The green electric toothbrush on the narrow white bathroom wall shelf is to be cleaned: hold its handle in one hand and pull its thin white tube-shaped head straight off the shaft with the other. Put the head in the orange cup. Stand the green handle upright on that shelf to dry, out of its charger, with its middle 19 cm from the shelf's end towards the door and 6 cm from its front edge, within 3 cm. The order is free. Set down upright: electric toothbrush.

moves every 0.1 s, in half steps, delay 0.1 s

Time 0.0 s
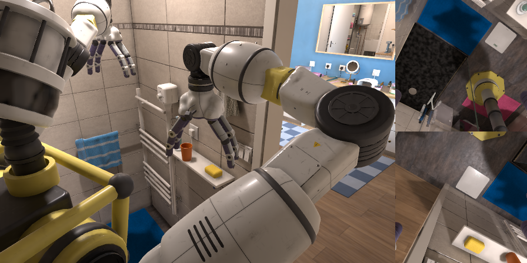C525 R503614455500600500407500536202t529383735i529616735m471616735r471384735e572549360 L385567595500600500593500464202t529617735i529383735m471383735r471617735e385531488

hold
R500502500 L500502500
R500506500e507522509 L500506500e500506500
R500514500e514544516 L500514500e500514500
R502524500e515560521 L502522500e500522502
R502528500e511560520 L502528500e500528500
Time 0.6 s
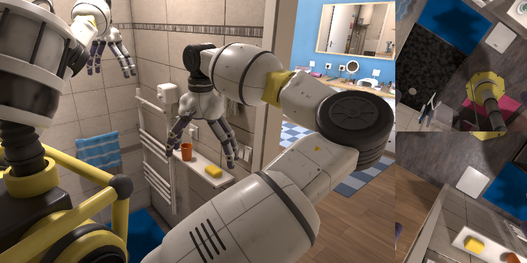C525 R503615455500600500407500536202t529383735i529616735m471616735r471384735e573554362 L385568595500600500593500464202t529617735i529383735m471383735r471617735e385533488

R498534500e509564520 L500534500e498536502
R498540500e507570519 L498540500e498542502
R500548502e507576519 L500546502e500546500
R502554502e509576520 L502552500e504546499
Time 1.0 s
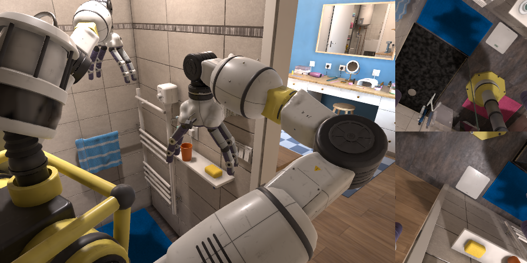C525 R503622455500600501407500536202t529383735i529616735m471616735r471384735e575567365 L385575595500600500593500463202t529617735i529383735m471383735r471617735e385540488

R500558500e509578518 L500558500e509548495
R498556500e508574515 L500554500e509548497
R500548500e504564513 L500548500e504546501
R500544500e502558511 L500542500e500544500
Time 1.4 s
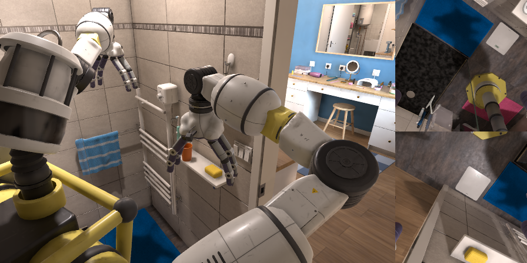C525 R503634455500600500407500537202t529383735i529616735m471616735r471384735e577583368 L385586595500600500593500463202t529617735i529383735m471383735r471617735e386549487

R500542500e502558511 L498542498e500544502
R500546500e502560511 L500544500e500544500
R500544500e502558511 L500544502e500544502
R500544500e502556511 L500544500e500544502
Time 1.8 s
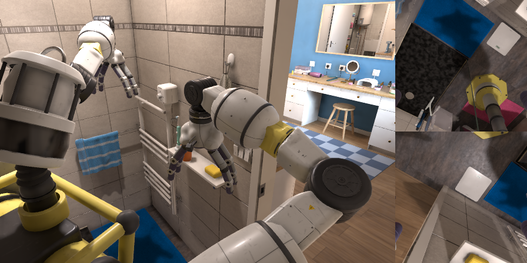C525 R504643455500600500407500537202t529383735i529616735m471616735r471384735e578595370 L385595595500600500593500464202t529617735i529383735m471383735r471617735e387558487

R500546500e502560511 L498546500e502546502
R500546500e502558511 L500546500e502546500
R500548500e502558511 L502546502e502544500
R500544500e502556511 L502544500e502544502
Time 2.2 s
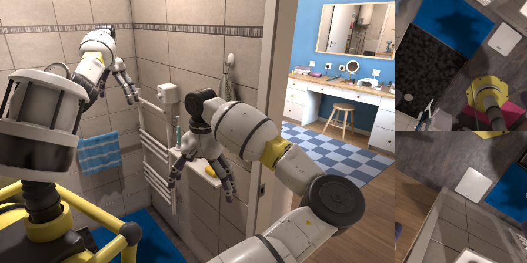C525 R503651455500600500407500536202t529383735i529616735m471616735r471384735e579607372 L385603595500600500593500464202t529617735i529383735m471383735r471617735e387568487

R500542500e502556511 L500544498e502544502
R502544502e502556511 L500546500e504544501
R500546500e502558511 L500546500e504544503
R500546500e502556511 L500544500e502544502
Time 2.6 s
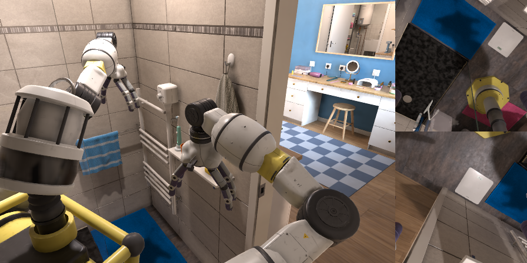C525 R504661455500600500407500537202t529383735i529616735m471616735r471384735e579618374 L385614595500600500593500463202t529617735i529383735m471383735r471617735e388577487

R500546500e502558512 L500546500e504546503
R500546500e502558512 L500544500e504546503
R500550500e502560512 L502548502e504548503
R500548502e502558512 L502548502e506546503
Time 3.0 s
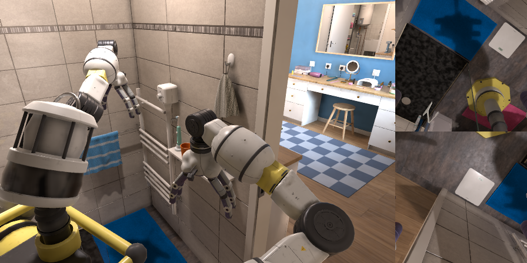C525 R504671455500600500407500537202t529383735i529616735m471616735r471384735e580631376 L385623595500600500593500463202t529617735i529383735m471383735r471617735e389586487

R500546500e502558512 L500548500e506546503
R500546502e502558514 L500548500e506546503
R500546500e504560515 L500548500e506548503
R500552500e504564515 L500550500e508550503
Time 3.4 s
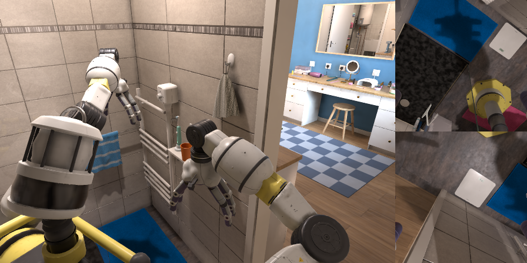C525 R504679455500600500407500537202t529383735i529616735m471616735r471384735e581642378 L386632596500600500593500463202t529617735i529383735m471383735r471617735e390595487

R500552500e504562515 L502550500e508548503
R500552500e503564517 L500550500e508548503
R500550500e503564517 L500552500e510548504
R502550500498500502500e503562517 L500550500e510548504
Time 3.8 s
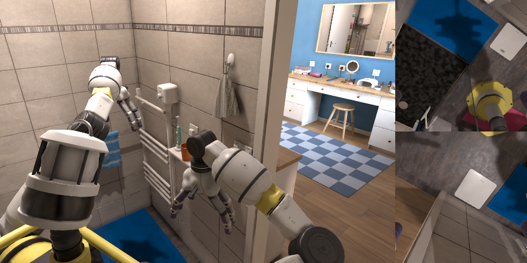C525 R504690455500600501407500537202t529383735i529616735m471616735r471384735e582655381 L386643596500600500593500463202t529617735i529383735m471383735r471617735e392605487

R500550500e503562517 L500548500e510548504
R500548500e503560517 L500548500e508546503
R500546500e503556517 L500546500498500502500e506542503
R500542500e504548513 L500542500e502536500
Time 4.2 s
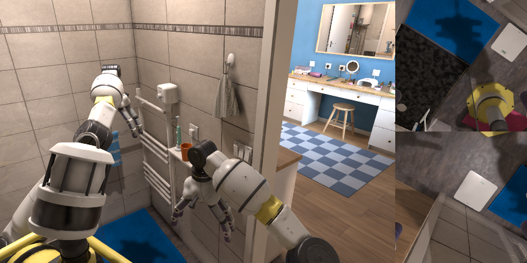C525 R504701455499600500407499537202t529383735i529616735m471616735r471384735e583668384 L386654596500600500593500463202t529617735i529383735m471383735r471617735e394615487

R500542500e504542511 L500540500e500532498
R500540500e505540509 L500540500500500500500e501530496
R500536500e504538511 L500536498e501530496
R500530500e502536511 L500530498e500532500
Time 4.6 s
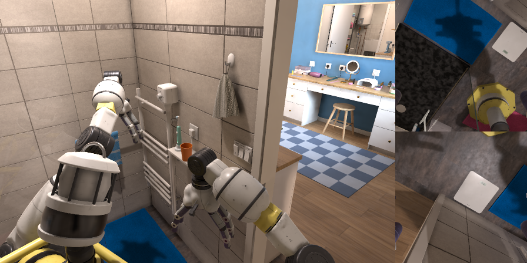C525 R504708455499600500407500537202t529383735i529616735m471616735r471384735e584678386 L386661596500600500593500463202t529617735i529383735m471383735r471617735e394621487

R500522500e503526509 L498520498e500528502
R498516498e501518506 L498512498e500518502
R498510498500500498500 L498506498e500508500
Le502502500
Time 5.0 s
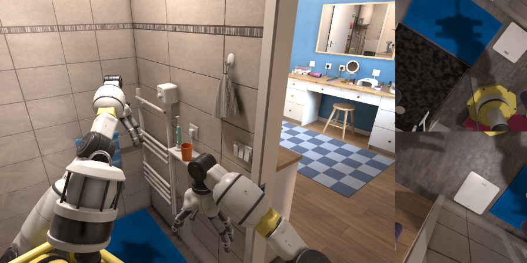C525 R504714455499600500407500537202t529383735i529616735m471616735r471384735e584684387 L385667595500600500593500463202t529617735i529383735m471383735r471617735e394627486

R500500500500500500500 L498502500500500500500
hold
hold
hold
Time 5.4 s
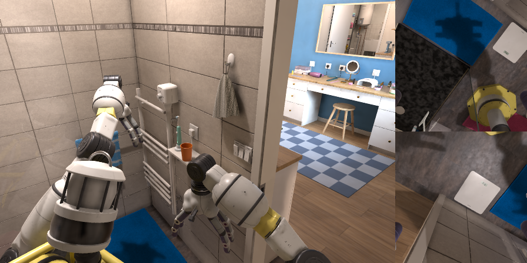C525 R504714455500600500407500537202t529383735i529616735m471616735r471384735e584683387 L385667595500600500593500463202t529617735i529383735m471383735r471617735e394627486

R492492513506498499500t500509500i500491500m500491500r500509500e497478493 L517496497t500491500i500510500m500510500r500490500e495494493
R485482528512498498500t500512500i500488500m500488500r500512500e492450485 L534490491500502498500t500488500i500512500m500512500r500488500e490484484
R477466543521498495500t500511500i500489500m500489500r500511500e486424475 L553480484503504496500t500489500i500511500m500511500r500489500e493480479
R471458556529498495500t500508499i500490499m500490499r500510499e481408467 L566474482503506496500t500492500i500511500m500511500r500489500e496482475
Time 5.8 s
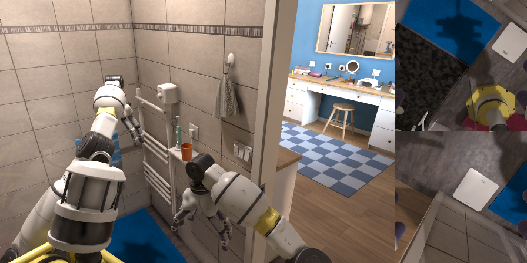C525 R502713457501600503407499536191t529392735i529608735m471608735r471392735e584679386 L388666594500600500593500463191t529608735i529392735m471392735r471608735e394626485

R465452567535496496500t500505500i500489500m500489500r500511500e477414470 L576472482505506497500t500495500i500511500m500511500r500489500e498484477
R464450573537496496500t500505500i500489500m500489500r500511500e478440484 L580470483505506495500t500495500i500511500m500511500r500489500e495484479
R463450575539496494500t500506500i500488500m500488500r500512500 L580470483505508493500t500494500i500511500m500511500r500489500e493484481
R463450575539496494500t500508500i500489500m500489500r500511500 L578472484503508492500t500492500i500511500m500511500r500489500e492488485
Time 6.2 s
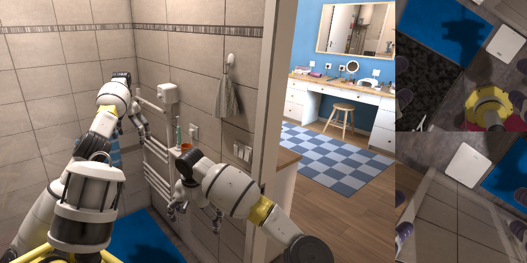C525 R496703471505597523406497533169t529400735i529595735m471595735r471405735e578662383 L403660591502600503591499460169t529600735i529405735m471405735r471594735e393622480

R461450575541496495500t500508500i500489500m500489500r500511500 L573470486506508491500t500492500i500511500m500511500r500489500e492488489
R461450575539496494500t500508500i500488500m500488500r500512500 L571472487506508491500t500492500i500511500m500511500r500489500e493490491
R463452575539496494500t500509500i500488500m500488500r500512500 L571472489506508491500t500492500i500511500m500511500r500489500e497494495
R461450577540496492500t500509500i500488500m500488500r500512500 L570470493506508489500t500491500i500511500m500511500r500489500
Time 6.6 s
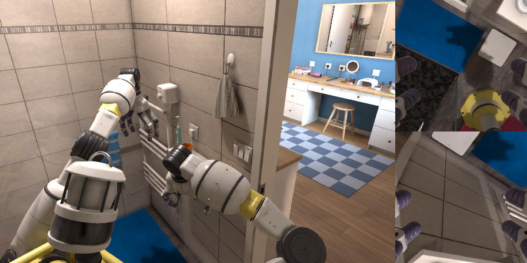C525 R489693488509589545405494530145t529411735i529581735m471581735r471419735e573657386 L419654587505600506589498455145t529590735i529419735m471419735r471581735e392621478

R463452577542496493500t500510500i500488500m500488500r500512500 L566470495508508489500t500490500i500512500m500512500r500489500
R463454577540496492500t500510500i500488500m500488500r500512500e485508528 L561472496508508489500t500490500i500512500m500512500r500488500
R465454579540496492500t500510500i500488500m500488500r500512500 L561474498508508489500t500490500i500512500m500512500r500488500
R462454581540496492500t500510500i500488500m500488500r500512500 L559472499508508489500t500491500i500512500m500512500r500488500
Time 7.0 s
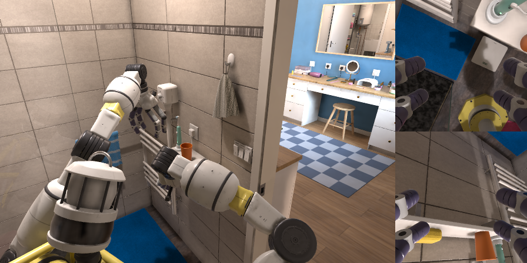C525 R482682504513574566404493527117t529423735i529566735m471566735r471434735e568654391 L433648586511599510586496450119t529577735i529433735m471433735r471567735e393621478

R463454579540496492500t500510500i500488500m500488500r500512500 L552474502510508489500t500491500i500512500m500512500r500488500
R463454579540494492500t500511500i500488500m500488500r500512500 L552472504510510489500t500489500i500512500m500512500r500488500
R464458581540494490500t500512500i500488500m500488500r500512500 L549474508510510489500t500489500i500512500m500512500r500488500
R466458584540496490500t500512500i500489500m500489500r500511500 L545476511510510489500t500488500i500512500m500512500r500487500
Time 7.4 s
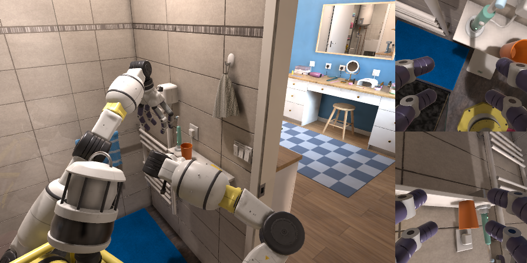C525 R475672521515556582403493523090t529436735i529552735m471552735r471448735e562654398 L444642586517597516583495444092t529565735i529447735m471447735r471553735e394623480

R466458582540496490500t500512500i500495500m500495500r500505500e475504530 L540476513512508488500t500488500i500513500m500513500r500487500
R464456581540496490500t500512500i500496500m500496500r500504500 L538472514514510488500t500488500i500513500m500513500r500487500
R464456581540494488500t500507500i500499500m500499500r500501500 L536472516514510488500t500487500i500511500m500511500r500494500
R466462582536494488500t500506498i500488497m500488497r500512497 L531476521514510488500t500487500i500506500m500506500r500494500
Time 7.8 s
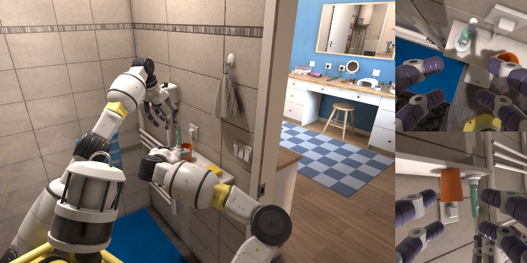C525 R468662539517532593402495520065t529452735i529542735m471542735r471458735e555654405 L454637588524595522579494439061t529550735i529463735m471463735r471538735e393623481

R471466578534494489500t500505500i500499500m500499500r500501500 L527480523514510488500t500487500i500503500m500503500r500496500
R475468567532496491500t500508499i500490498m500490498r500510498 L519480519514508490500t500497499i500505499m500505499r500494499
R480476549526496492500t500502501i500505501m500505501r500495501e484518526 L514482514511506492500t500490496i500517494m500517494r500482494
R486484536519496493500e489512516 L510488514509504493500t500496499i500504499m500504499r500495499
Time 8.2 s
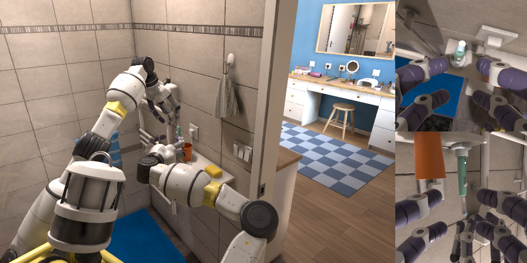C525 R462654555517511598402498517051t529460734i529536734m471536734r471464734e549658413 L459632593531591528574495433040t529535735i529469735m471469735r471531735e393623481

R493492519 Lt500489498i500510497m500510497r500489497
Rm500503501 Lt500501502i500490503m500490503r500510503
L500500500502500498500
R500500500502498500500 Lt500504502
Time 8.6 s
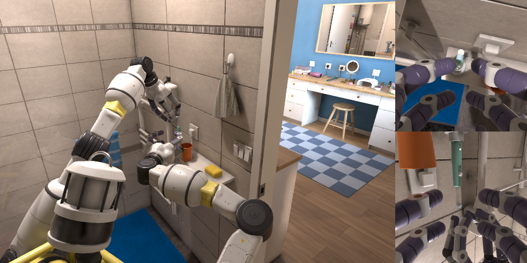C525 R460651560516503599401500516054t529460735i529540734m471540734r471460734e547659416 L461631595534589530573495432022t529527733i529479732m471479732r471521732e393622479

hold
hold
L505512507e495498503
L510522514t500494498i500507498m500507498r500492498e497500504
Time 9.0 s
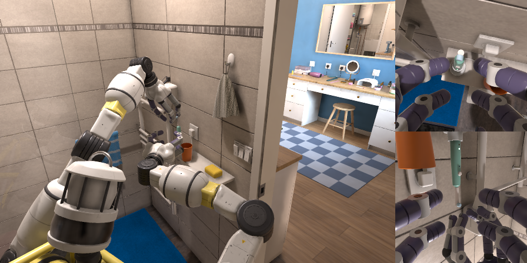C525 R460651560515502599401500515055t529460735i529540734m471541735r471460734e548659416 L461631595535589531573495431035t529531735i529470734m471470734r471531734e394621478

L512530516t500497500i500502500m500502500r500497500e500500502
L512530516t500492498i500510497m500510497r500490497e504502499
L510526512t500502501i500498501m500498501r500502501e505500497
L510526512t500501501i500498501m500498501r500502501e505500495
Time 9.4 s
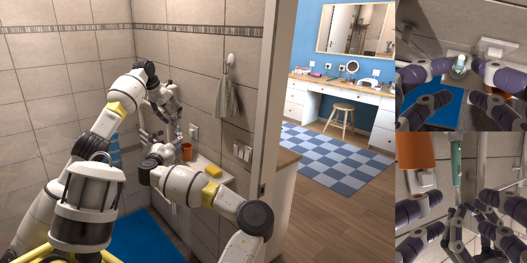C525 R460651560515502599401500515055t529460735i529540734m471541735r471460734e548659416 L463636597534589531573496431027t529526734i529474733m471474733r471526733e393622479

L511526510t500503501e503498494
L507522507e501498494
L506512503e501496494
hold
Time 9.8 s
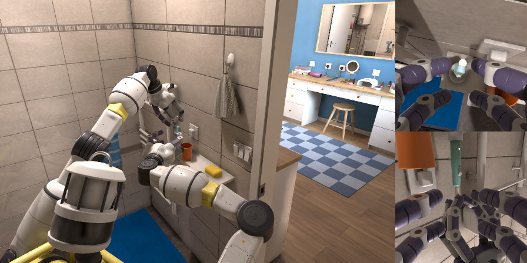C525 R460651560515502599401500515055t529460735i529540734m471541735r471460734e548659416 L465642600534589531573495431029t529528734i529473734m471473734r471527734e394622478

hold
hold
L500502502t500495500i500504500m500504500r500496500
hold
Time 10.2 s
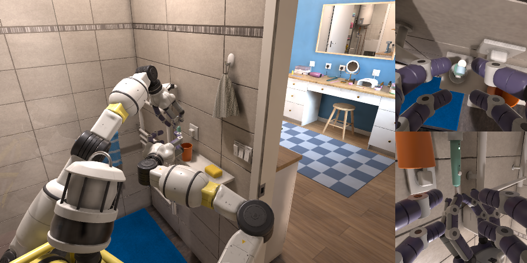C525 R460651560515502599401500515055t529460735i529540734m471541735r471460734e548659416 L465642599534589531573496431030t529528734i529473734m471472734r471527734e394621477

Lt500495500i500504500m500504500r500496500
Lt500495500i500504500m500504500r500496500
Lt500495500i500504500m500504500r500496500
Lt500495500i500504500m500504500r500496500
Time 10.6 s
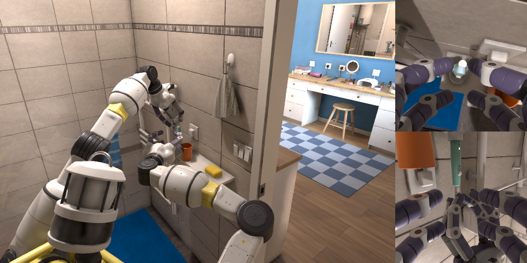C525 R460651560515502599401500515055t529460735i529540734m471541735r471460734e548659416 L465642600535589531573496431019t529521734i529477734m471477734r471523734e394621477

Lt500495500i500504500m500504500r500496500
Lt500495500i500504500m500504500r500496500
Lt500499500i500504500m500504500r500496500
Lt500501500i500499500m500504500r500496500
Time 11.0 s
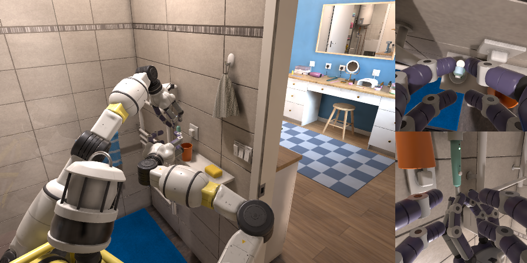C525 R460651560515502599401500515055t529460735i529540734m471541735r471460734e548659416 L465642600535589531573496431009t529516735i529481735m471482734r471518734e394621477

Lm500504500r500496500
Lm500504500r500495500
Lm500504500r500495500
Lm500504500r500496500
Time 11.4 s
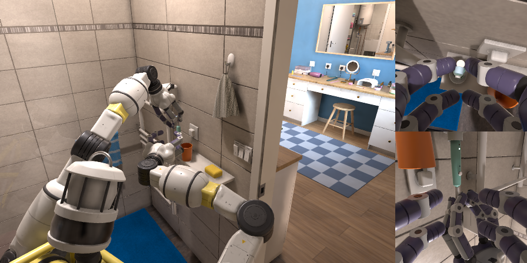C525 R460651560515502599401500515055t529460735i529540734m471541735r471460734e548659416 L465642600535589531573496431011t529517735i529480735m471486734r471513734e394621477

Lt500496499i500505499m500503499r500497499
Lt500490497i500513496m500511495r500489495
Lt500485494i500521492m500519491r500481491
Lt500485493i500522491m500520490r500480490
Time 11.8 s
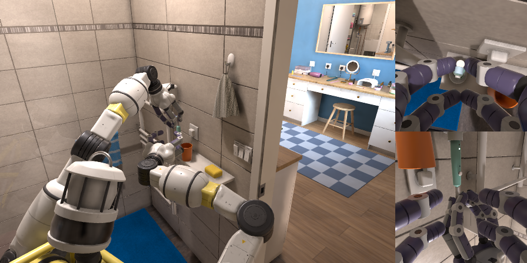C525 R460651560515502599401500515055t529460735i529540734m471541735r471460734e548659416 L465642600535589531573496431008t529515735i529481734m471489734r471510734e394621477

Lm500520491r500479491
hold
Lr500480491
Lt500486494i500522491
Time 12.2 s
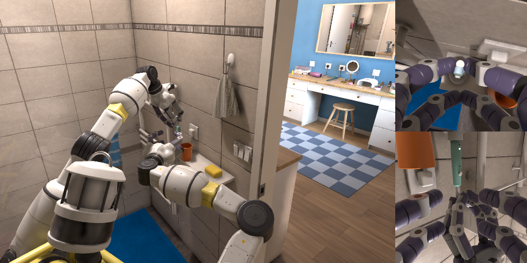C525 R460651560515502599401500515055t529460735i529540734m471541735r471460734e548659416 L465642600534589531573496432006t529514734i529482734m471489734r471509734e394621477

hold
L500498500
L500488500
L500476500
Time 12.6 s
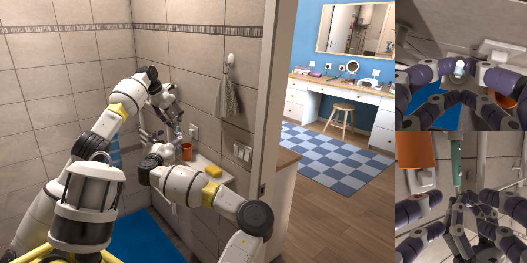C525 R460651560515502599401500515055t529460735i529540734m471541735r471460734e548659416 L465642600534589531573496432006t529514734i529482734m471489734r471509734e394621478

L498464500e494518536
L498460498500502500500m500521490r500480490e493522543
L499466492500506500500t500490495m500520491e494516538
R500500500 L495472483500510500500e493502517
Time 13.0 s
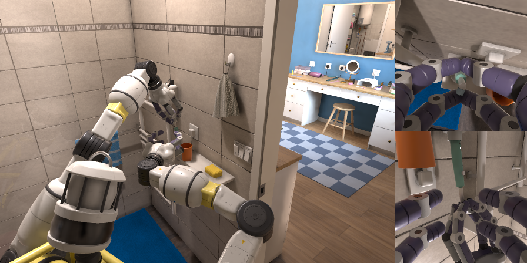C525 R460651560515502599401500515055t529460735i529540734m471541735r471460734e548659416 L465635599534589531573496431000t529509732i529489732m471490733r471508734e393624484

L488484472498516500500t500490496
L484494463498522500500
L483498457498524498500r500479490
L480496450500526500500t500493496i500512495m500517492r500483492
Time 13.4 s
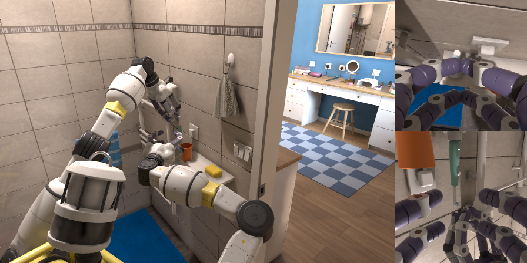C525 R460651560515502599401500515055t529460735i529540734m471541735r471460734e548659416 L463632594537589527565496424000t529509732i529489732m471490734r471509734e392622482

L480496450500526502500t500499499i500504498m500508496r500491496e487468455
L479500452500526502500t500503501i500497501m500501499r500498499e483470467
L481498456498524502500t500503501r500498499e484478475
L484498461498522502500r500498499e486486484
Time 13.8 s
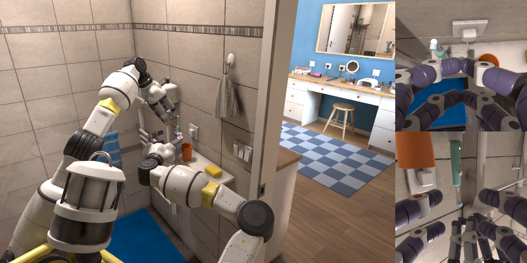C525 R460651560515502599401500515055t529460735i529540734m471541735r471460734e548659416 L459631584543588520549496413000t529510733i529488732m471489734r471510734e391615469

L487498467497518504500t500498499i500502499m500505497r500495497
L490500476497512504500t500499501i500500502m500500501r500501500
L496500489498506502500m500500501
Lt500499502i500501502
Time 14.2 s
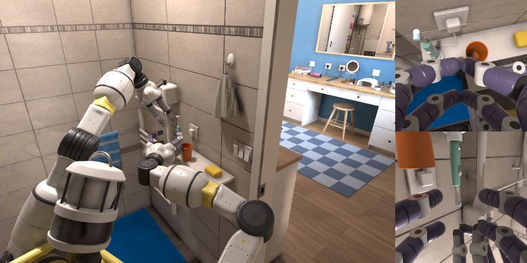C525 R460651560515502599401500515055t529460735i529540734m471541735r471460734e548659416 L457631577545588515538496408000t529511733i529487733m471488733r471510734e389612465

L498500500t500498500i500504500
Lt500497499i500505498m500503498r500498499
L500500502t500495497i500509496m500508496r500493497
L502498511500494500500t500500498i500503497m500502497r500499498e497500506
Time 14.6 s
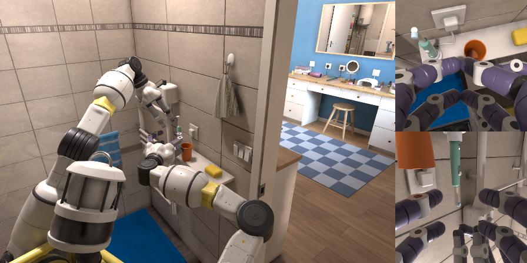C525 R460651560515502599401500515055t529460735i529540734m471541735r471460734e548659416 L456631576544589514537496407000t529510735i529487735m471488735r471512734e388612466

L507500521500486500500t500510500i500492500m500490500r500510500e496502510
L509500530500480500500t500516501i500485501m500483501r500517501e502508514
L510502536500476500500t500515501i500485501m500484502e509514518
L512502540502474500500e513516518
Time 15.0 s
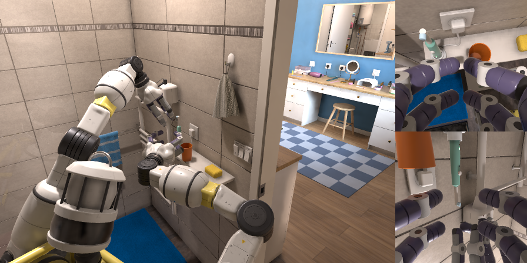C525 R460651560515502599401500515055t529460735i529540734m471541735r471460734e548659416 L457631580543589517544496411011t529519734i529482734m471481733r471519734e388613468

L512500540502472500500m500497500
L512500538502474498500i500499500
L512504540502474498500e508514524
L512504540502476498500e504516527
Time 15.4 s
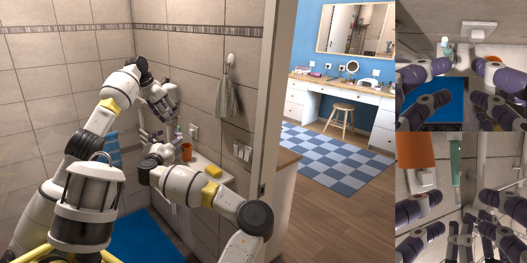C525 R460651560515502599401500515055t529460735i529540734m471541735r471460734e548659416 L459631588538589524561496421029t529527734i529473734m471472734r471528735e391617474

L514508539502478498500t500499500m500501500r500499500e506518527
L515522531502486498500e516512511
L518534523502494498500e519508495
L516534515502498498500e520500487
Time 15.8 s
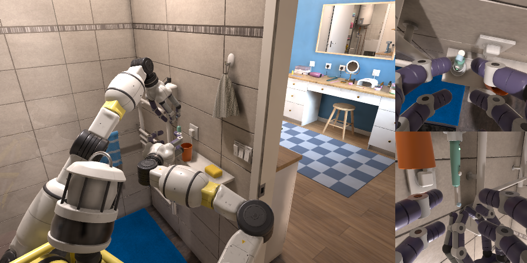C525 R460651560515502599401500515055t529460735i529540734m471541735r471460734e548659416 L462633596534589530572496431028t529527734i529473734m471473734r471527735e392622480

L514532512e510498485
L513528510e502494488
L509526508e503494492
L505516505
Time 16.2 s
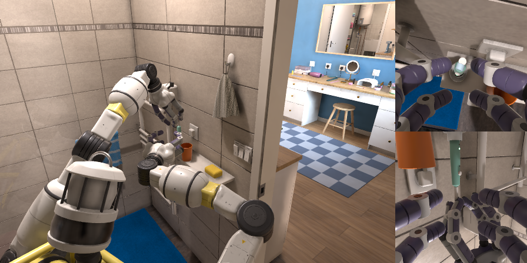C525 R460651560515502599401500515055t529460735i529540734m471541735r471460734e548659416 L465640599534589531573496431028t529527734i529473734m471473734r471527735e394622479

hold
hold
hold
Lt500495500i500505500m500504500r500495500
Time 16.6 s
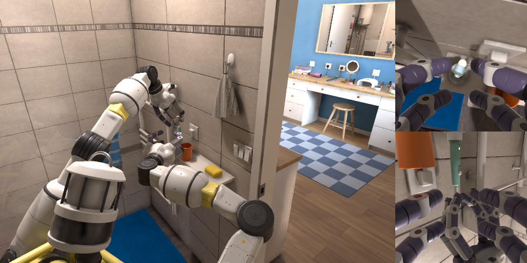C525 R460651560515502599401500515055t529460735i529540734m471541735r471460734e548659416 L465642600535589531573496431028t529527734i529473734m471473734r471527735e394622478

hold
Lt500495500m500504500r500495500
Lt500495500i500505500m500504500r500495500
Li500505500m500504500r500495500
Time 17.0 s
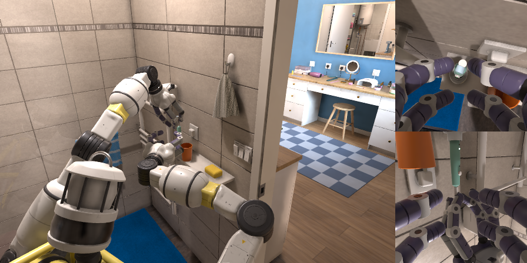C525 R460651560515502599401500515055t529460735i529540734m471541735r471460734e548659416 L466642600534589531573496431020t529522734i529477734m471476734r471523735e394622478

Lt500495500m500504500r500495500
Lt500495500i500505500m500504500r500495500
Lt500499500i500505500m500504500r500495500
Lt500501500i500500499m500504500r500495500
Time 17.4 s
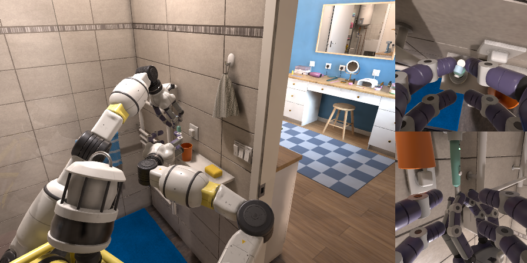C525 R460651560515502599401500515055t529460735i529540734m471541735r471460734e548659416 L466642600534589531573496431009t529516735i529481735m471481734r471517735e394622478

Lm500504501r500495500
Li500499500m500504501r500495500
Lm500505500
Lt500498499i500501500m500502499r500499499
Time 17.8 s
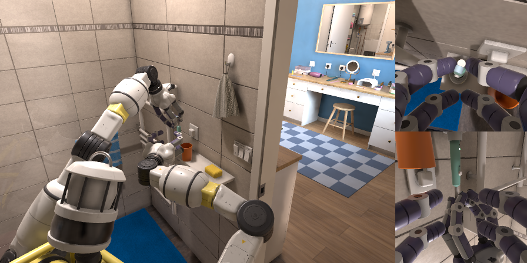C525 R460651560515502599401500515055t529460735i529540734m471541735r471460734e548659416 L466642600534589531573496431011t529518735i529481734m471486735r471511735e394622478

Lt500492498i500509497m500510496r500491496
Lt500487495i500517493m500517492r500483492
Lt500485494i500522491m500522490r500478490
hold
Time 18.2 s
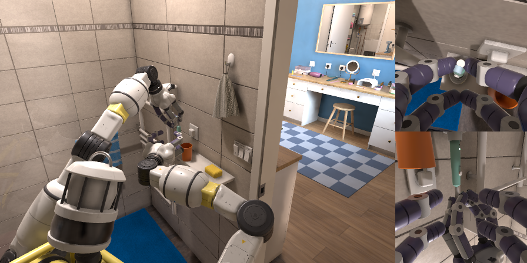C525 R460651560515502599401500515055t529460735i529540734m471541735r471460734e548659416 L466642600534589531573496431007t529515734i529482734m471488734r471509734e394622478

Lt500486494i500522491
Li500521491
hold
hold
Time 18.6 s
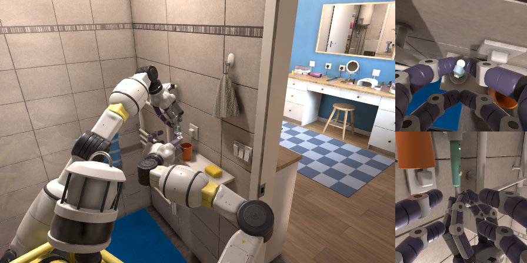C525 R460651560515502599401500515055t529460735i529540734m471541735r471460734e548659416 L466642600534589531573496431006t529515734i529483734m471489734r471508734e394622478

L500492500
L500486500
L500480500e501512520
L500482500e501512520
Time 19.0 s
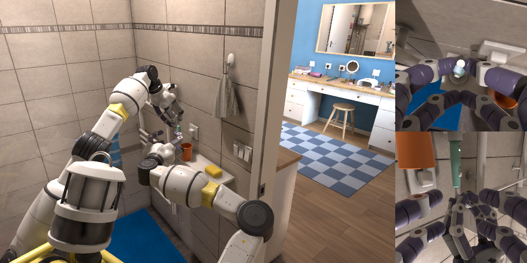C525 R460651560515502599401500515055t529460735i529540734m471541735r471460734e548659416 L466641600534589531573496431006t529514734i529483734m471489734r471508734e394622479

L502490500e502506514
hold
L500498500
hold
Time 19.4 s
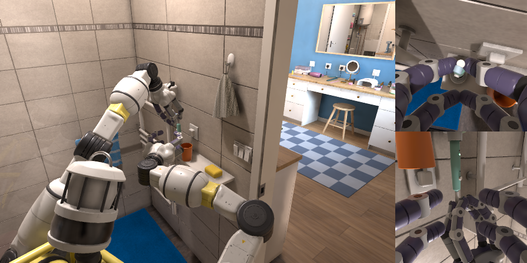C525 R460651560515502599401500515055t529460735i529540734m471541735r471460734e548659416 L466638600534589531573496431006t529514734i529483734m471489734r471508734e394624482

hold
hold
hold
hold
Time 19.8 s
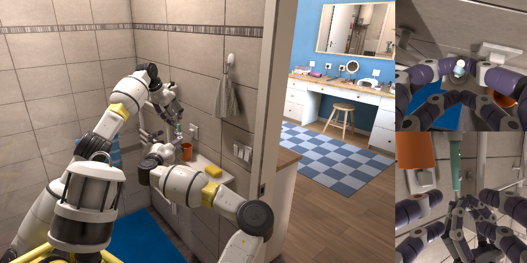C525 R460651560515502599401500515055t529460735i529540734m471541735r471460734e548659416 L466638600534589531573496431006t529514734i529483734m471489734r471508734e394624481

hold
hold
hold
L500498500
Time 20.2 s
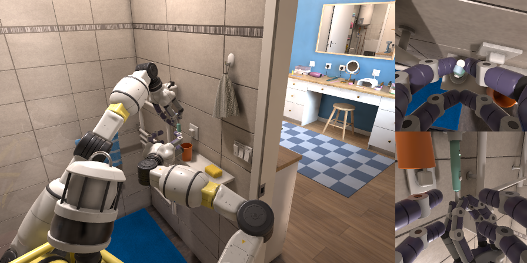C525 R460651560515502599401500515055t529460735i529540734m471541735r471460734e548659416 L466638600534589531573496431006t529514734i529483734m471489734r471508734e394624481

L500490500
L500480500
L498470498e490516539
L497468493500504500500e489518543
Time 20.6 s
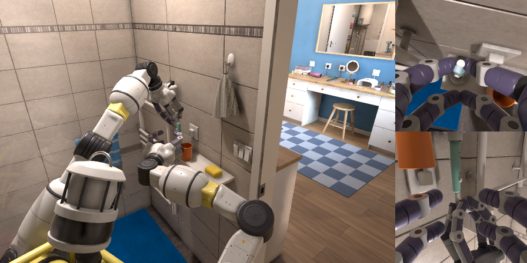C525 R460651560515502599401500515055t529460735i529540734m471541735r471460734e548659416 L466636600534589531573496432006t529514734i529483734m471489734r471508734e393624483

L494478487498508500500e493508519
L491488480498514500500e500496488
L489494470500518498500
L485496465500518500500
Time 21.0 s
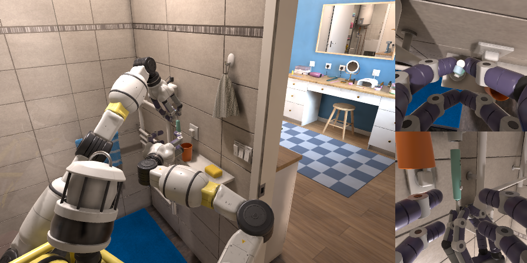C525 R460651560515502599401500515055t529460735i529540734m471541735r471460734e548659416 L464632597536589529569496428006t529514734i529483734m471489734r471508734e392626487

L482496463500518500500e500472453
L481496465500518502500e486470463
L484498463498520502500e479472466
L486498461498520502500e484474471
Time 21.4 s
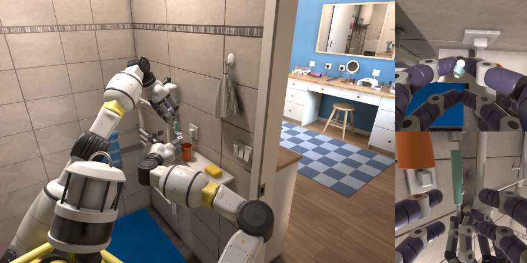C525 R460651560515502599401500515055t529460735i529540734m471541735r471460734e548660416 L461631590540588525559496419006t529514734i529483734m471489734r471508734e393620476

L484496461500520502500e488480474
L486498463500520502500e483480477
L485498465498518502500e481482481
L485496469498516500500e484484485
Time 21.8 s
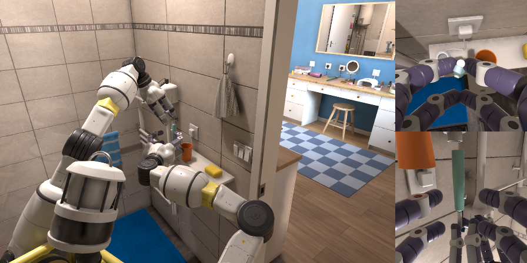C525 R460651560515502599401500515055t529460735i529540734m471541735r471460734e548659416 L459631582543588519546496411006t529514734i529483734m471489734r471508734e390614469

L490498476498512502500e491494492
L495500483498508502500
L497500491
L497498495500502500500
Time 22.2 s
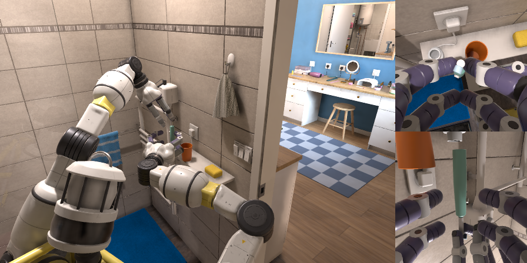C525 R460651560515502599401500515055t529460735i529540734m471541735r471460734e548659416 L457631577544588514538496407006t529514734i529483734m471489734r471508734e388612465

hold
hold
hold
hold
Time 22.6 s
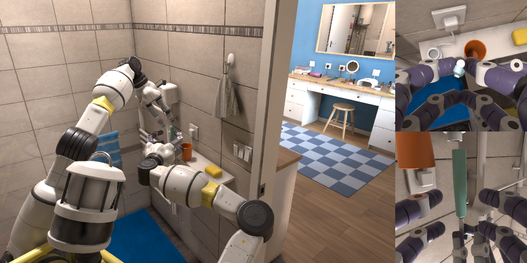C525 R460651560515502599401500515055t529460735i529540734m471541735r471460734e548659416 L456631576545588514537496407006t529514734i529483734m471489734r471508734e388612465

hold
hold
hold
hold
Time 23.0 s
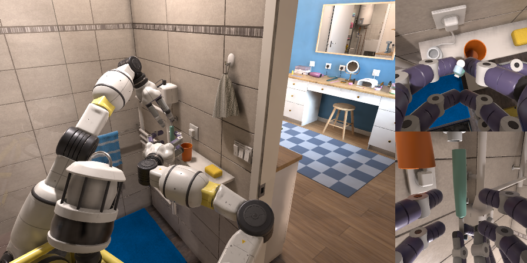C525 R460651560515502599401500515055t529460735i529540734m471541735r471460734e548659416 L456631576544589514537496407006t529514734i529483734m471489734r471508734e388612465

hold
hold
hold
hold
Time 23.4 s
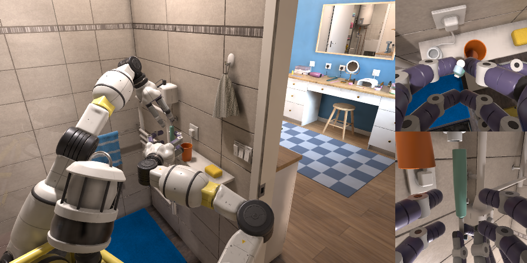C525 R460651560515502599401500515055t529460735i529540734m471541735r471460734e548659416 L456631576544589514537496407006t529514734i529483734m471489734r471508734e388612465

R503500517t500505500i500496501m500495500r500504501
R506502535
R508504548t500505500i500495500m500494500r500505500
R506502550t500503499i500496499m500496499r500504499
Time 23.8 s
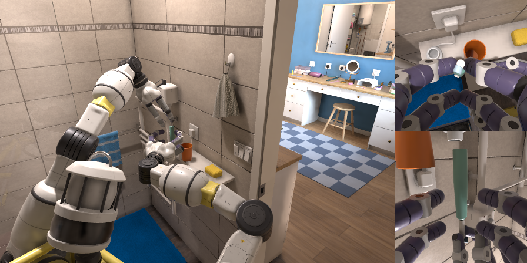C525 R461651564515502599401500515049t529463735i529538735m471537735r471462735e547660417 L456631576544589514537496407006t529514734i529483734m471489734r471508734e388612465

R505500545t500510497i500485496m500486496r500514496e483506516
R503500541t500504499i500494498m500494498r500506498e486504512
R505500533t500508498i500488497m500488497r500512497e488506512
R503500531t500495502i500507502m500507502r500494502e490506511
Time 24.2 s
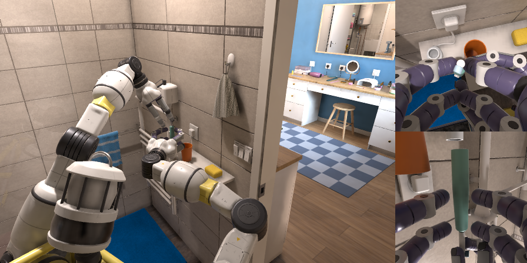C525 R462651573516502599401500516030t529471733i529527732m471527732r471473732e543662420 L456631576544589514537496407006t529514734i529483734m471489734r471508734e388612465

R501500518
hold
Ri500503501m500503501
hold
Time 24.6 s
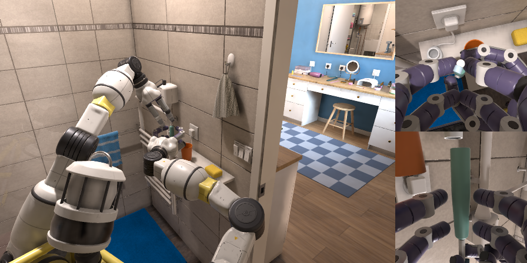C525 R463651578515502599401500515040t529467734i529532734m471533734r471468734e542663422 L456631576544589514537496407006t529514734i529483734m471489734r471508734e388612465

hold
hold
hold
Rt500504500i500496500m500496500r500504500
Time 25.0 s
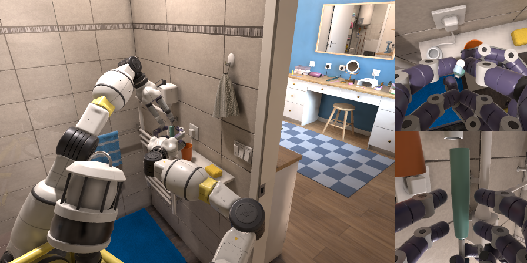C525 R463651577515502599401500515041t529467734i529533734m471533734r471467734e542663422 L456631576544589514537496407006t529514734i529483734m471489734r471508734e388612465

Rt500512500i500488500m500489500r500511500
Rt500512500i500488500m500489500
Rt500502499i500497499m500497499r500502499
Rt500507496i500487494m500489495r500511495
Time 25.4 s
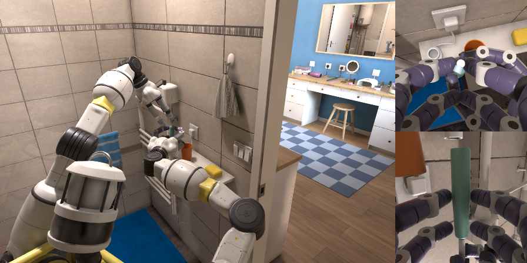C525 R463651577515502599401500515027t529474735i529527735m471527734r471473734e542663422 L456631576544589514537496407006t529514734i529483734m471489734r471508734e388612465

Rt500518491i500472487m500474488r500525488
Rt500527487i500462481m500463482r500537482
Rt500526488i500463482m500465483r500535483
Rt500525489i500464483r500534484
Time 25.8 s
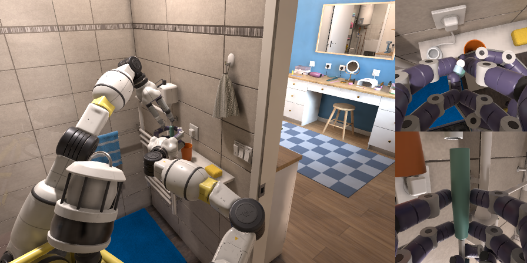C525 R463651578515502599401500515021t529476733i529523733m471522732r471478732e542663422 L456631576544589514537496407006t529514734i529483734m471489734r471508734e388612465

hold
hold
L500494500
L500488500
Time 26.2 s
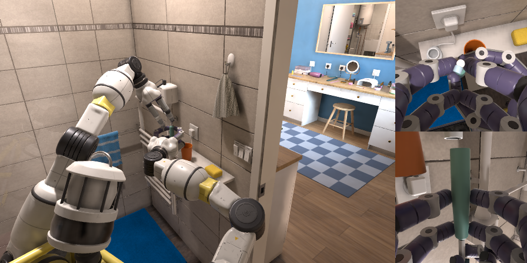C525 R463651578515502599401500515021t529477733i529523733m471522732r471479732e542663422 L456631576544589514537496407006t529514734i529483734m471489734r471508734e388612465

L500484500e508508515
L500480500e509510518
L500474502e505512521
L500466502e500512526
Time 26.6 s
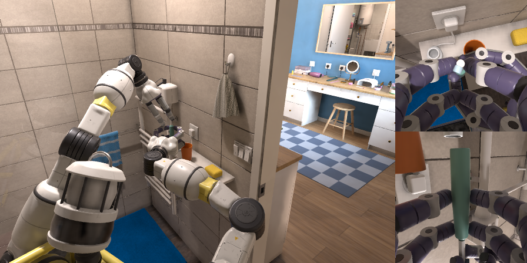C525 R463651577515502599401500515021t529477733i529523733m471522732r471479732e542662422 L456629576544589513537496407006t529515734i529483734m471489734r471508734e389613468

R498502500 L498464502e499514532
L500470500e501512533
L500482500
hold
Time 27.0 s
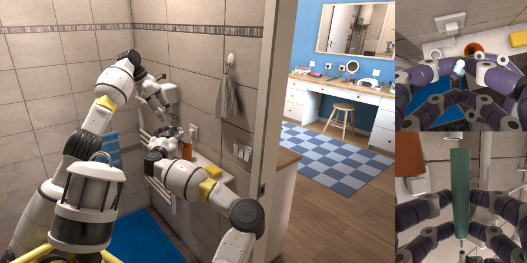C525 R463651577515502599401500515021t529477733i529523733m471522732r471479732e542663422 L456622576544589514537497407006t529514734i529483734m471489734r471508734e389616474

hold
hold
L500500500
R501498496
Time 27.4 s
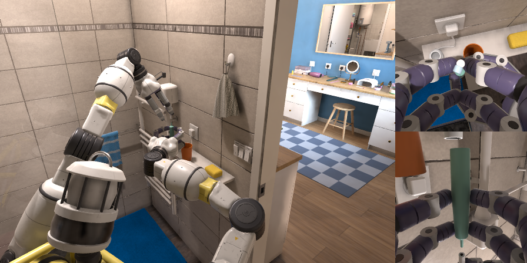C525 R463652578515502599401500515021t529477733i529523733m471522732r471479732e542663422 L456621576544589514537496407006t529514734i529483734m471489734r471508734e389616474

R504498478
R507500457500502500500 L502504500500502500500
R517500434 L508516499498506498500
R526500425500502500500 L516532501496510497500
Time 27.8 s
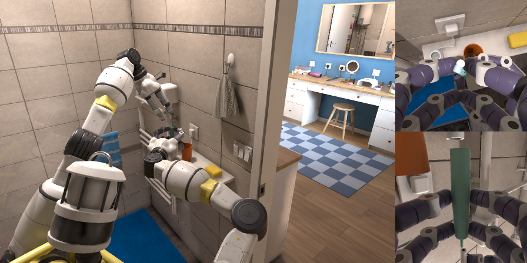C525 R463651573515502599401500515021t529477733i529523733m471522732r471479732e545662420 L456621576545588514537496407006t529514734i529483734m471489734r471508734e389616474

R544502430e552492454 L528552505495518495500
R554506440500504500500e552494452 L536566504493524493500
R566510456e552502454 L540578504491526490500
R574514468498504500500e556514454 L544584505489528490500
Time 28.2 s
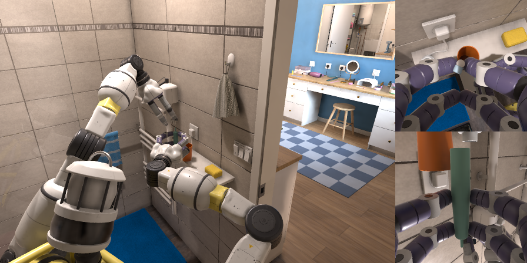C525 R471652559516501599401500516021t529477733i529523733m471522732r471479732e555662411 L462631576549587505525492403006t529514734i529483734m471489734r471508734e391618475

R584514481e554516454 L546586505489530490500
R582514493e550518457 L542580505491528490500
R573512500 L532562503493522491500
R552510502500502502500 L522542502495516493500
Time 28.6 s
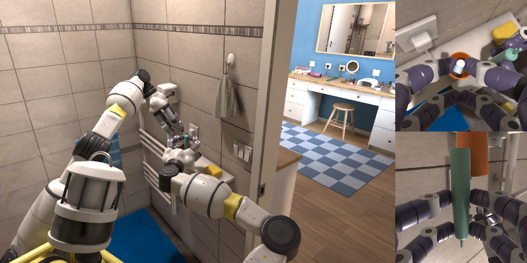C525 R487655554518501598402500518021t529477733i529523733m471522732r471479732e566665402 L471648577555583489504484401006t529514734i529483734m471489734r471508734e394624482

R528506503 L510520502
hold
R500498498
hold
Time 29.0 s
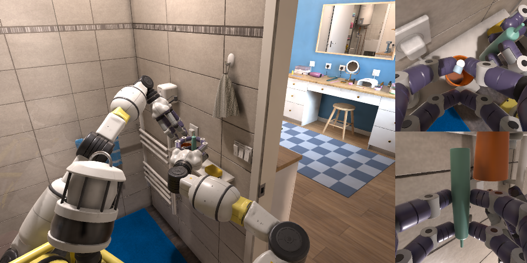C525 R494657554518501598402499518021t529477733i529523733m471522732r471479732e570668399 L474654577556581483496482402006t529514734i529483734m471489734r471508734e394626485

L500506500
L500518498
L501530496e509496483
L502540498e503490480
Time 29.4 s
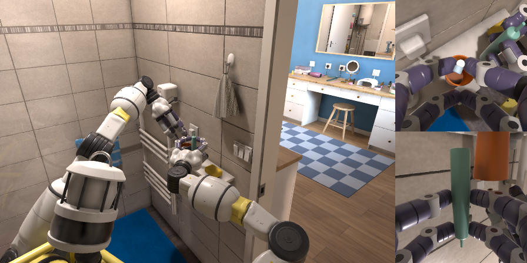C525 R494657554519501598402500519021t529477733i529523733m471522732r471479732e570668399 L474655576556581483496482402006t529514734i529483734m471489734r471508734e395626484

L500544500e497486483
L498538500e498490488
L498530498502500502500e496490489
L500518500e497494493
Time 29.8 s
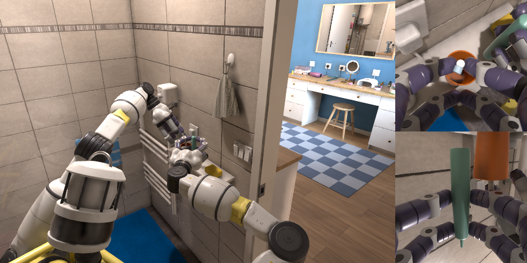C525 R494656554519501598402500519021t529477733i529523733m471522732r471479732e570668399 L474663576557581483496482402006t529514734i529483734m471489734r471508734e395624481

hold
hold
hold
L500504500t500489495i499516493m500516493r500484493
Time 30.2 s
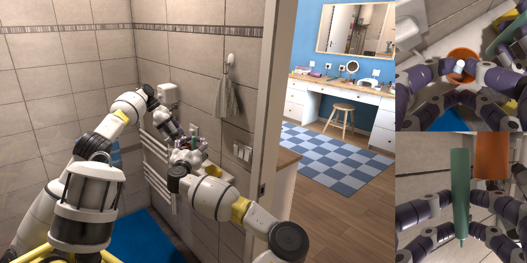C525 R494656554519501598402500519021t529477733i529523733m471522732r471479732e570668399 L474665576556581483496483402006t529514734i529483734m471489734r471508734e395623480

L500502500t500496499i500505498m500506498r500495498
Lt500501500i500499500m500499500r500501500
Lt500503500i500497500m500497500r500503500
Lt500505500i500496500m500495500r500505500
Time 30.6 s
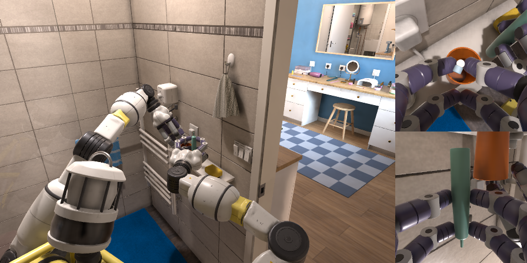C525 R494657554519501598402500519021t529477733i529523733m471522732r471479732e570668399 L474666576556581484496483402007t529515734i529482735m471488735r471509734e395623480

Lt500509500i500492500m500490500r500512500
Lt500506500i500495500
Lt500503500i500499500
Lr500504500
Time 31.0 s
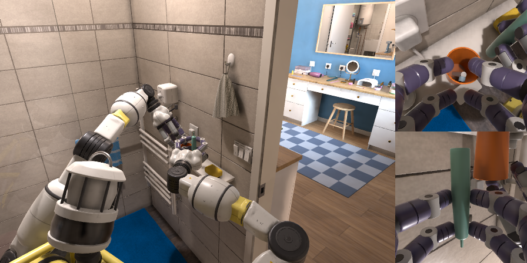C525 R494657554519501598402500519021t529477733i529523733m471522732r471479732e570668399 L474665576556581484496483402023t529524735i529475735m471479735r471519734e395623480

hold
hold
hold
L500482500e503506507
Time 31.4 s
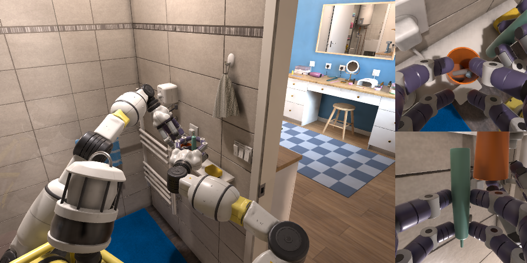C525 R494657554519501598402500519021t529477733i529523733m471522732r471479732e570668399 L474665576556581484496483402022t529524735i529476735m471477735r471523734e395623480

R504502501 L498460500e504510511
R516508503 L495438495e500508514
R532514503 L490426488e498504512
R544522505 L480426474e492492497
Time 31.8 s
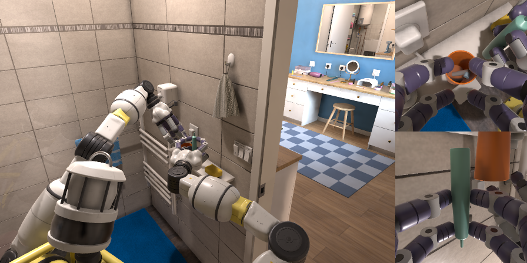C525 R495657554519501598402500519021t529477733i529523733m471522732r471479732e571668398 L473659576555582484497483402022t529524735i529476735m471477735r471523734e395624481

R546526505 L471436467e487480482
R534526504 L471450467
R518522501 L478464476
R508520501 L488482488
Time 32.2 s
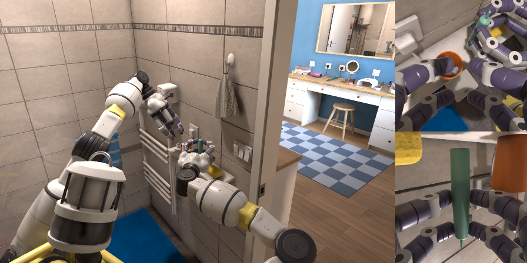C525 R503662555519501598402500519021t529477733i529523733m471522732r471479732e575673395 L469645570556582484497483401022t529524735i529476735m471477735r471523734e393621478

R504518501 L497494495
R500512500
R498510500 L500500500
hold
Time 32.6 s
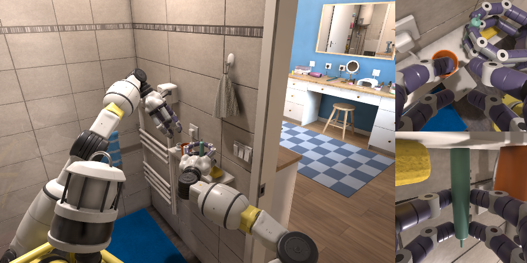C525 R504666555519501598402500519021t529477733i529523733m471522732r471479732e577675395 L467643569556582484497483402022t529524735i529476735m471477735r471523734e393620477

hold
hold
hold
Rt500512495i500481493m500482493r500518493
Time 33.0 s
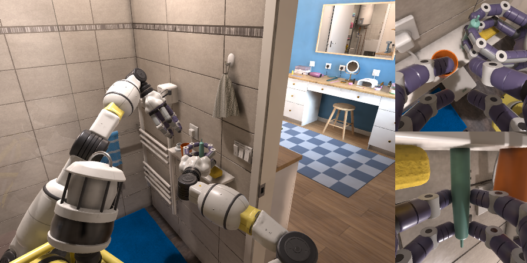C525 R504666555519501598402500519021t529477733i529523733m471522732r471479732e577676395 L467643569556581484497483402022t529524735i529476735m471477735r471523734e393620478

Rt500499500i500499500m500499500r500501500
Rt500498500i500502500m500502500r500498500
Rt500496500i500504500m500504500r500496500
Rt500492500i500509500m500509500r500491500
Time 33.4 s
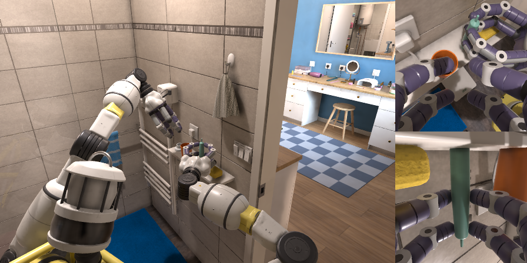C525 R504666555519501598402499519025t529474733i529525733m471524733r471477733e577676395 L467643569556581484496483402022t529524735i529476735m471477735r471523734e393620478

Rt500490501i500511501m500512501r500488501
Rt500494501i500508501m500509501r500491502
Ri500503501m500504501
Rt500500501m500501501
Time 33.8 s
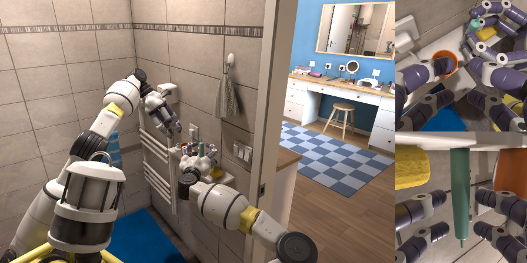C525 R504666555519501598402500519045t529465734i529535734m471534733r471466733e577676395 L467643569556581484496483402022t529524735i529476735m471477735r471523734e393620478

Rt500499501
hold
hold
hold
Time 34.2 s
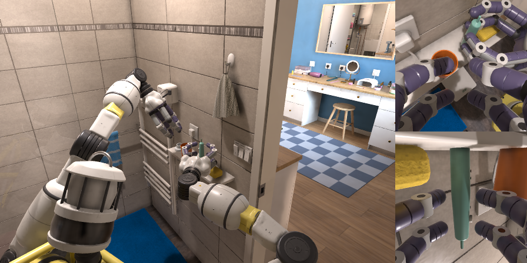C525 R504666555519501598402500519046t529464735i529535734m471535734r471465734e577676395 L467643569556581484496483402022t529524735i529476735m471477735r471523734e393620478

hold
hold
hold
R498498486
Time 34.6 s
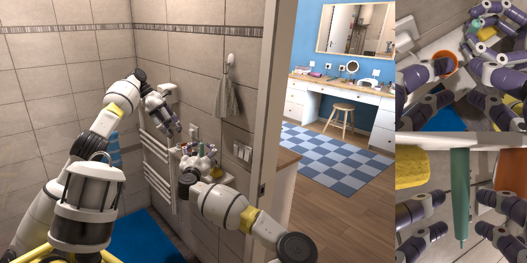C525 R504666555519501598402500519046t529464735i529535734m471535734r471465734e577676395 L467643569556581484496483402022t529524735i529476735m471477735r471523734e393620478

R495496471e507488483
R493492458
R491490458
R492490452
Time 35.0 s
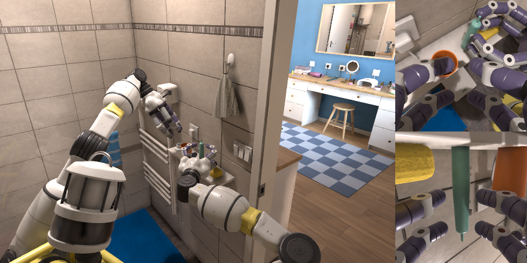C525 R503665550519501598402499519046t529464735i529535734m471535734r471465734e578674392 L467643569556581483496483402022t529524735i529476735m471477735r471523734e393620478

R492484448
R490480440e509478469
R488478439e507472467
R488480447
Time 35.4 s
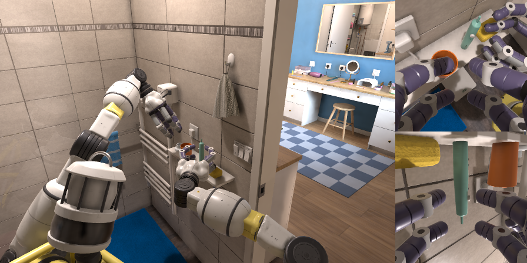C525 R501663539519501598402499519046t529464735i529535734m471535734r471465734e580672387 L467643569556581483496482402022t529524735i529476735m471477735r471523734e392620478

R492488462
R497494481
R499498494
R500500502
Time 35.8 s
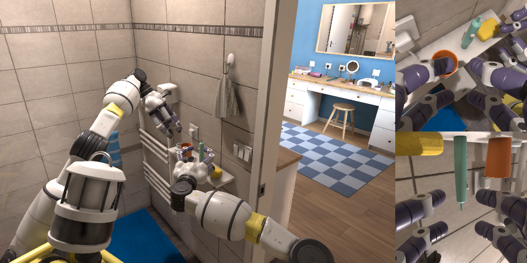C525 R499659531519501598402499519046t529464735i529535734m471535734r471465734e581669382 L467643569556581483496482402022t529524735i529476735m471477735r471523734e393621478

hold
hold
hold
hold
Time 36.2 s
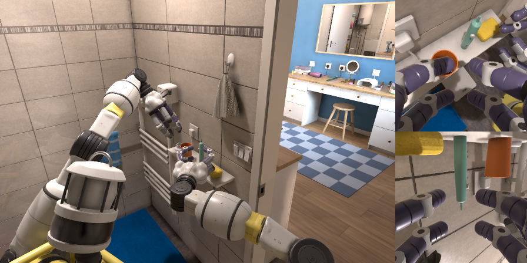C525 R499659531519501598402500519046t529464735i529535734m471535734r471465734e581668383 L467643569556581484496483402022t529524735i529476735m471477735r471523734e393621478

hold
hold
hold
hold
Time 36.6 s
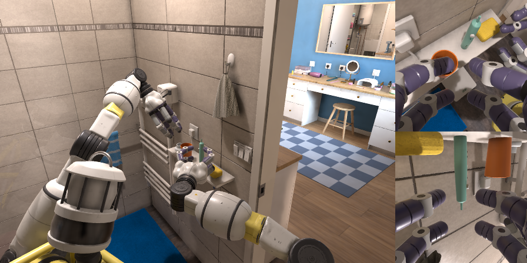C525 R499659531519501598402500519046t529464735i529535734m471535734r471465734e581668383 L467643569556581484496483402022t529524735i529476735m471477735r471523734e393621478

hold
hold
hold
hold
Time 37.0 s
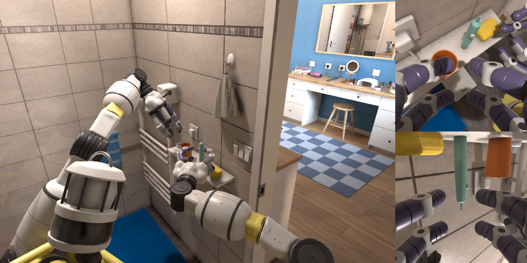C525 R499659531519501598402500519046t529464735i529535734m471535734r471465734e581668383 L467643569556581484496483402022t529524735i529476735m471477735r471523734e393621478

hold
hold
hold
hold
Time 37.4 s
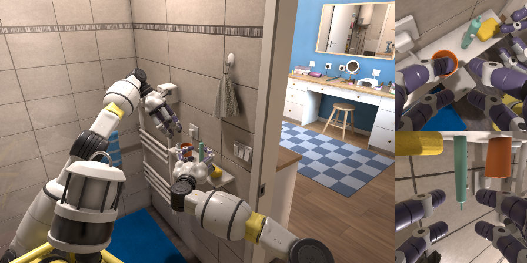C525 R499659531519501598402500519046t529464735i529535734m471535734r471465734e581668383 L467643569556581484496483402022t529524735i529476735m471477735r471523734e393621478

done
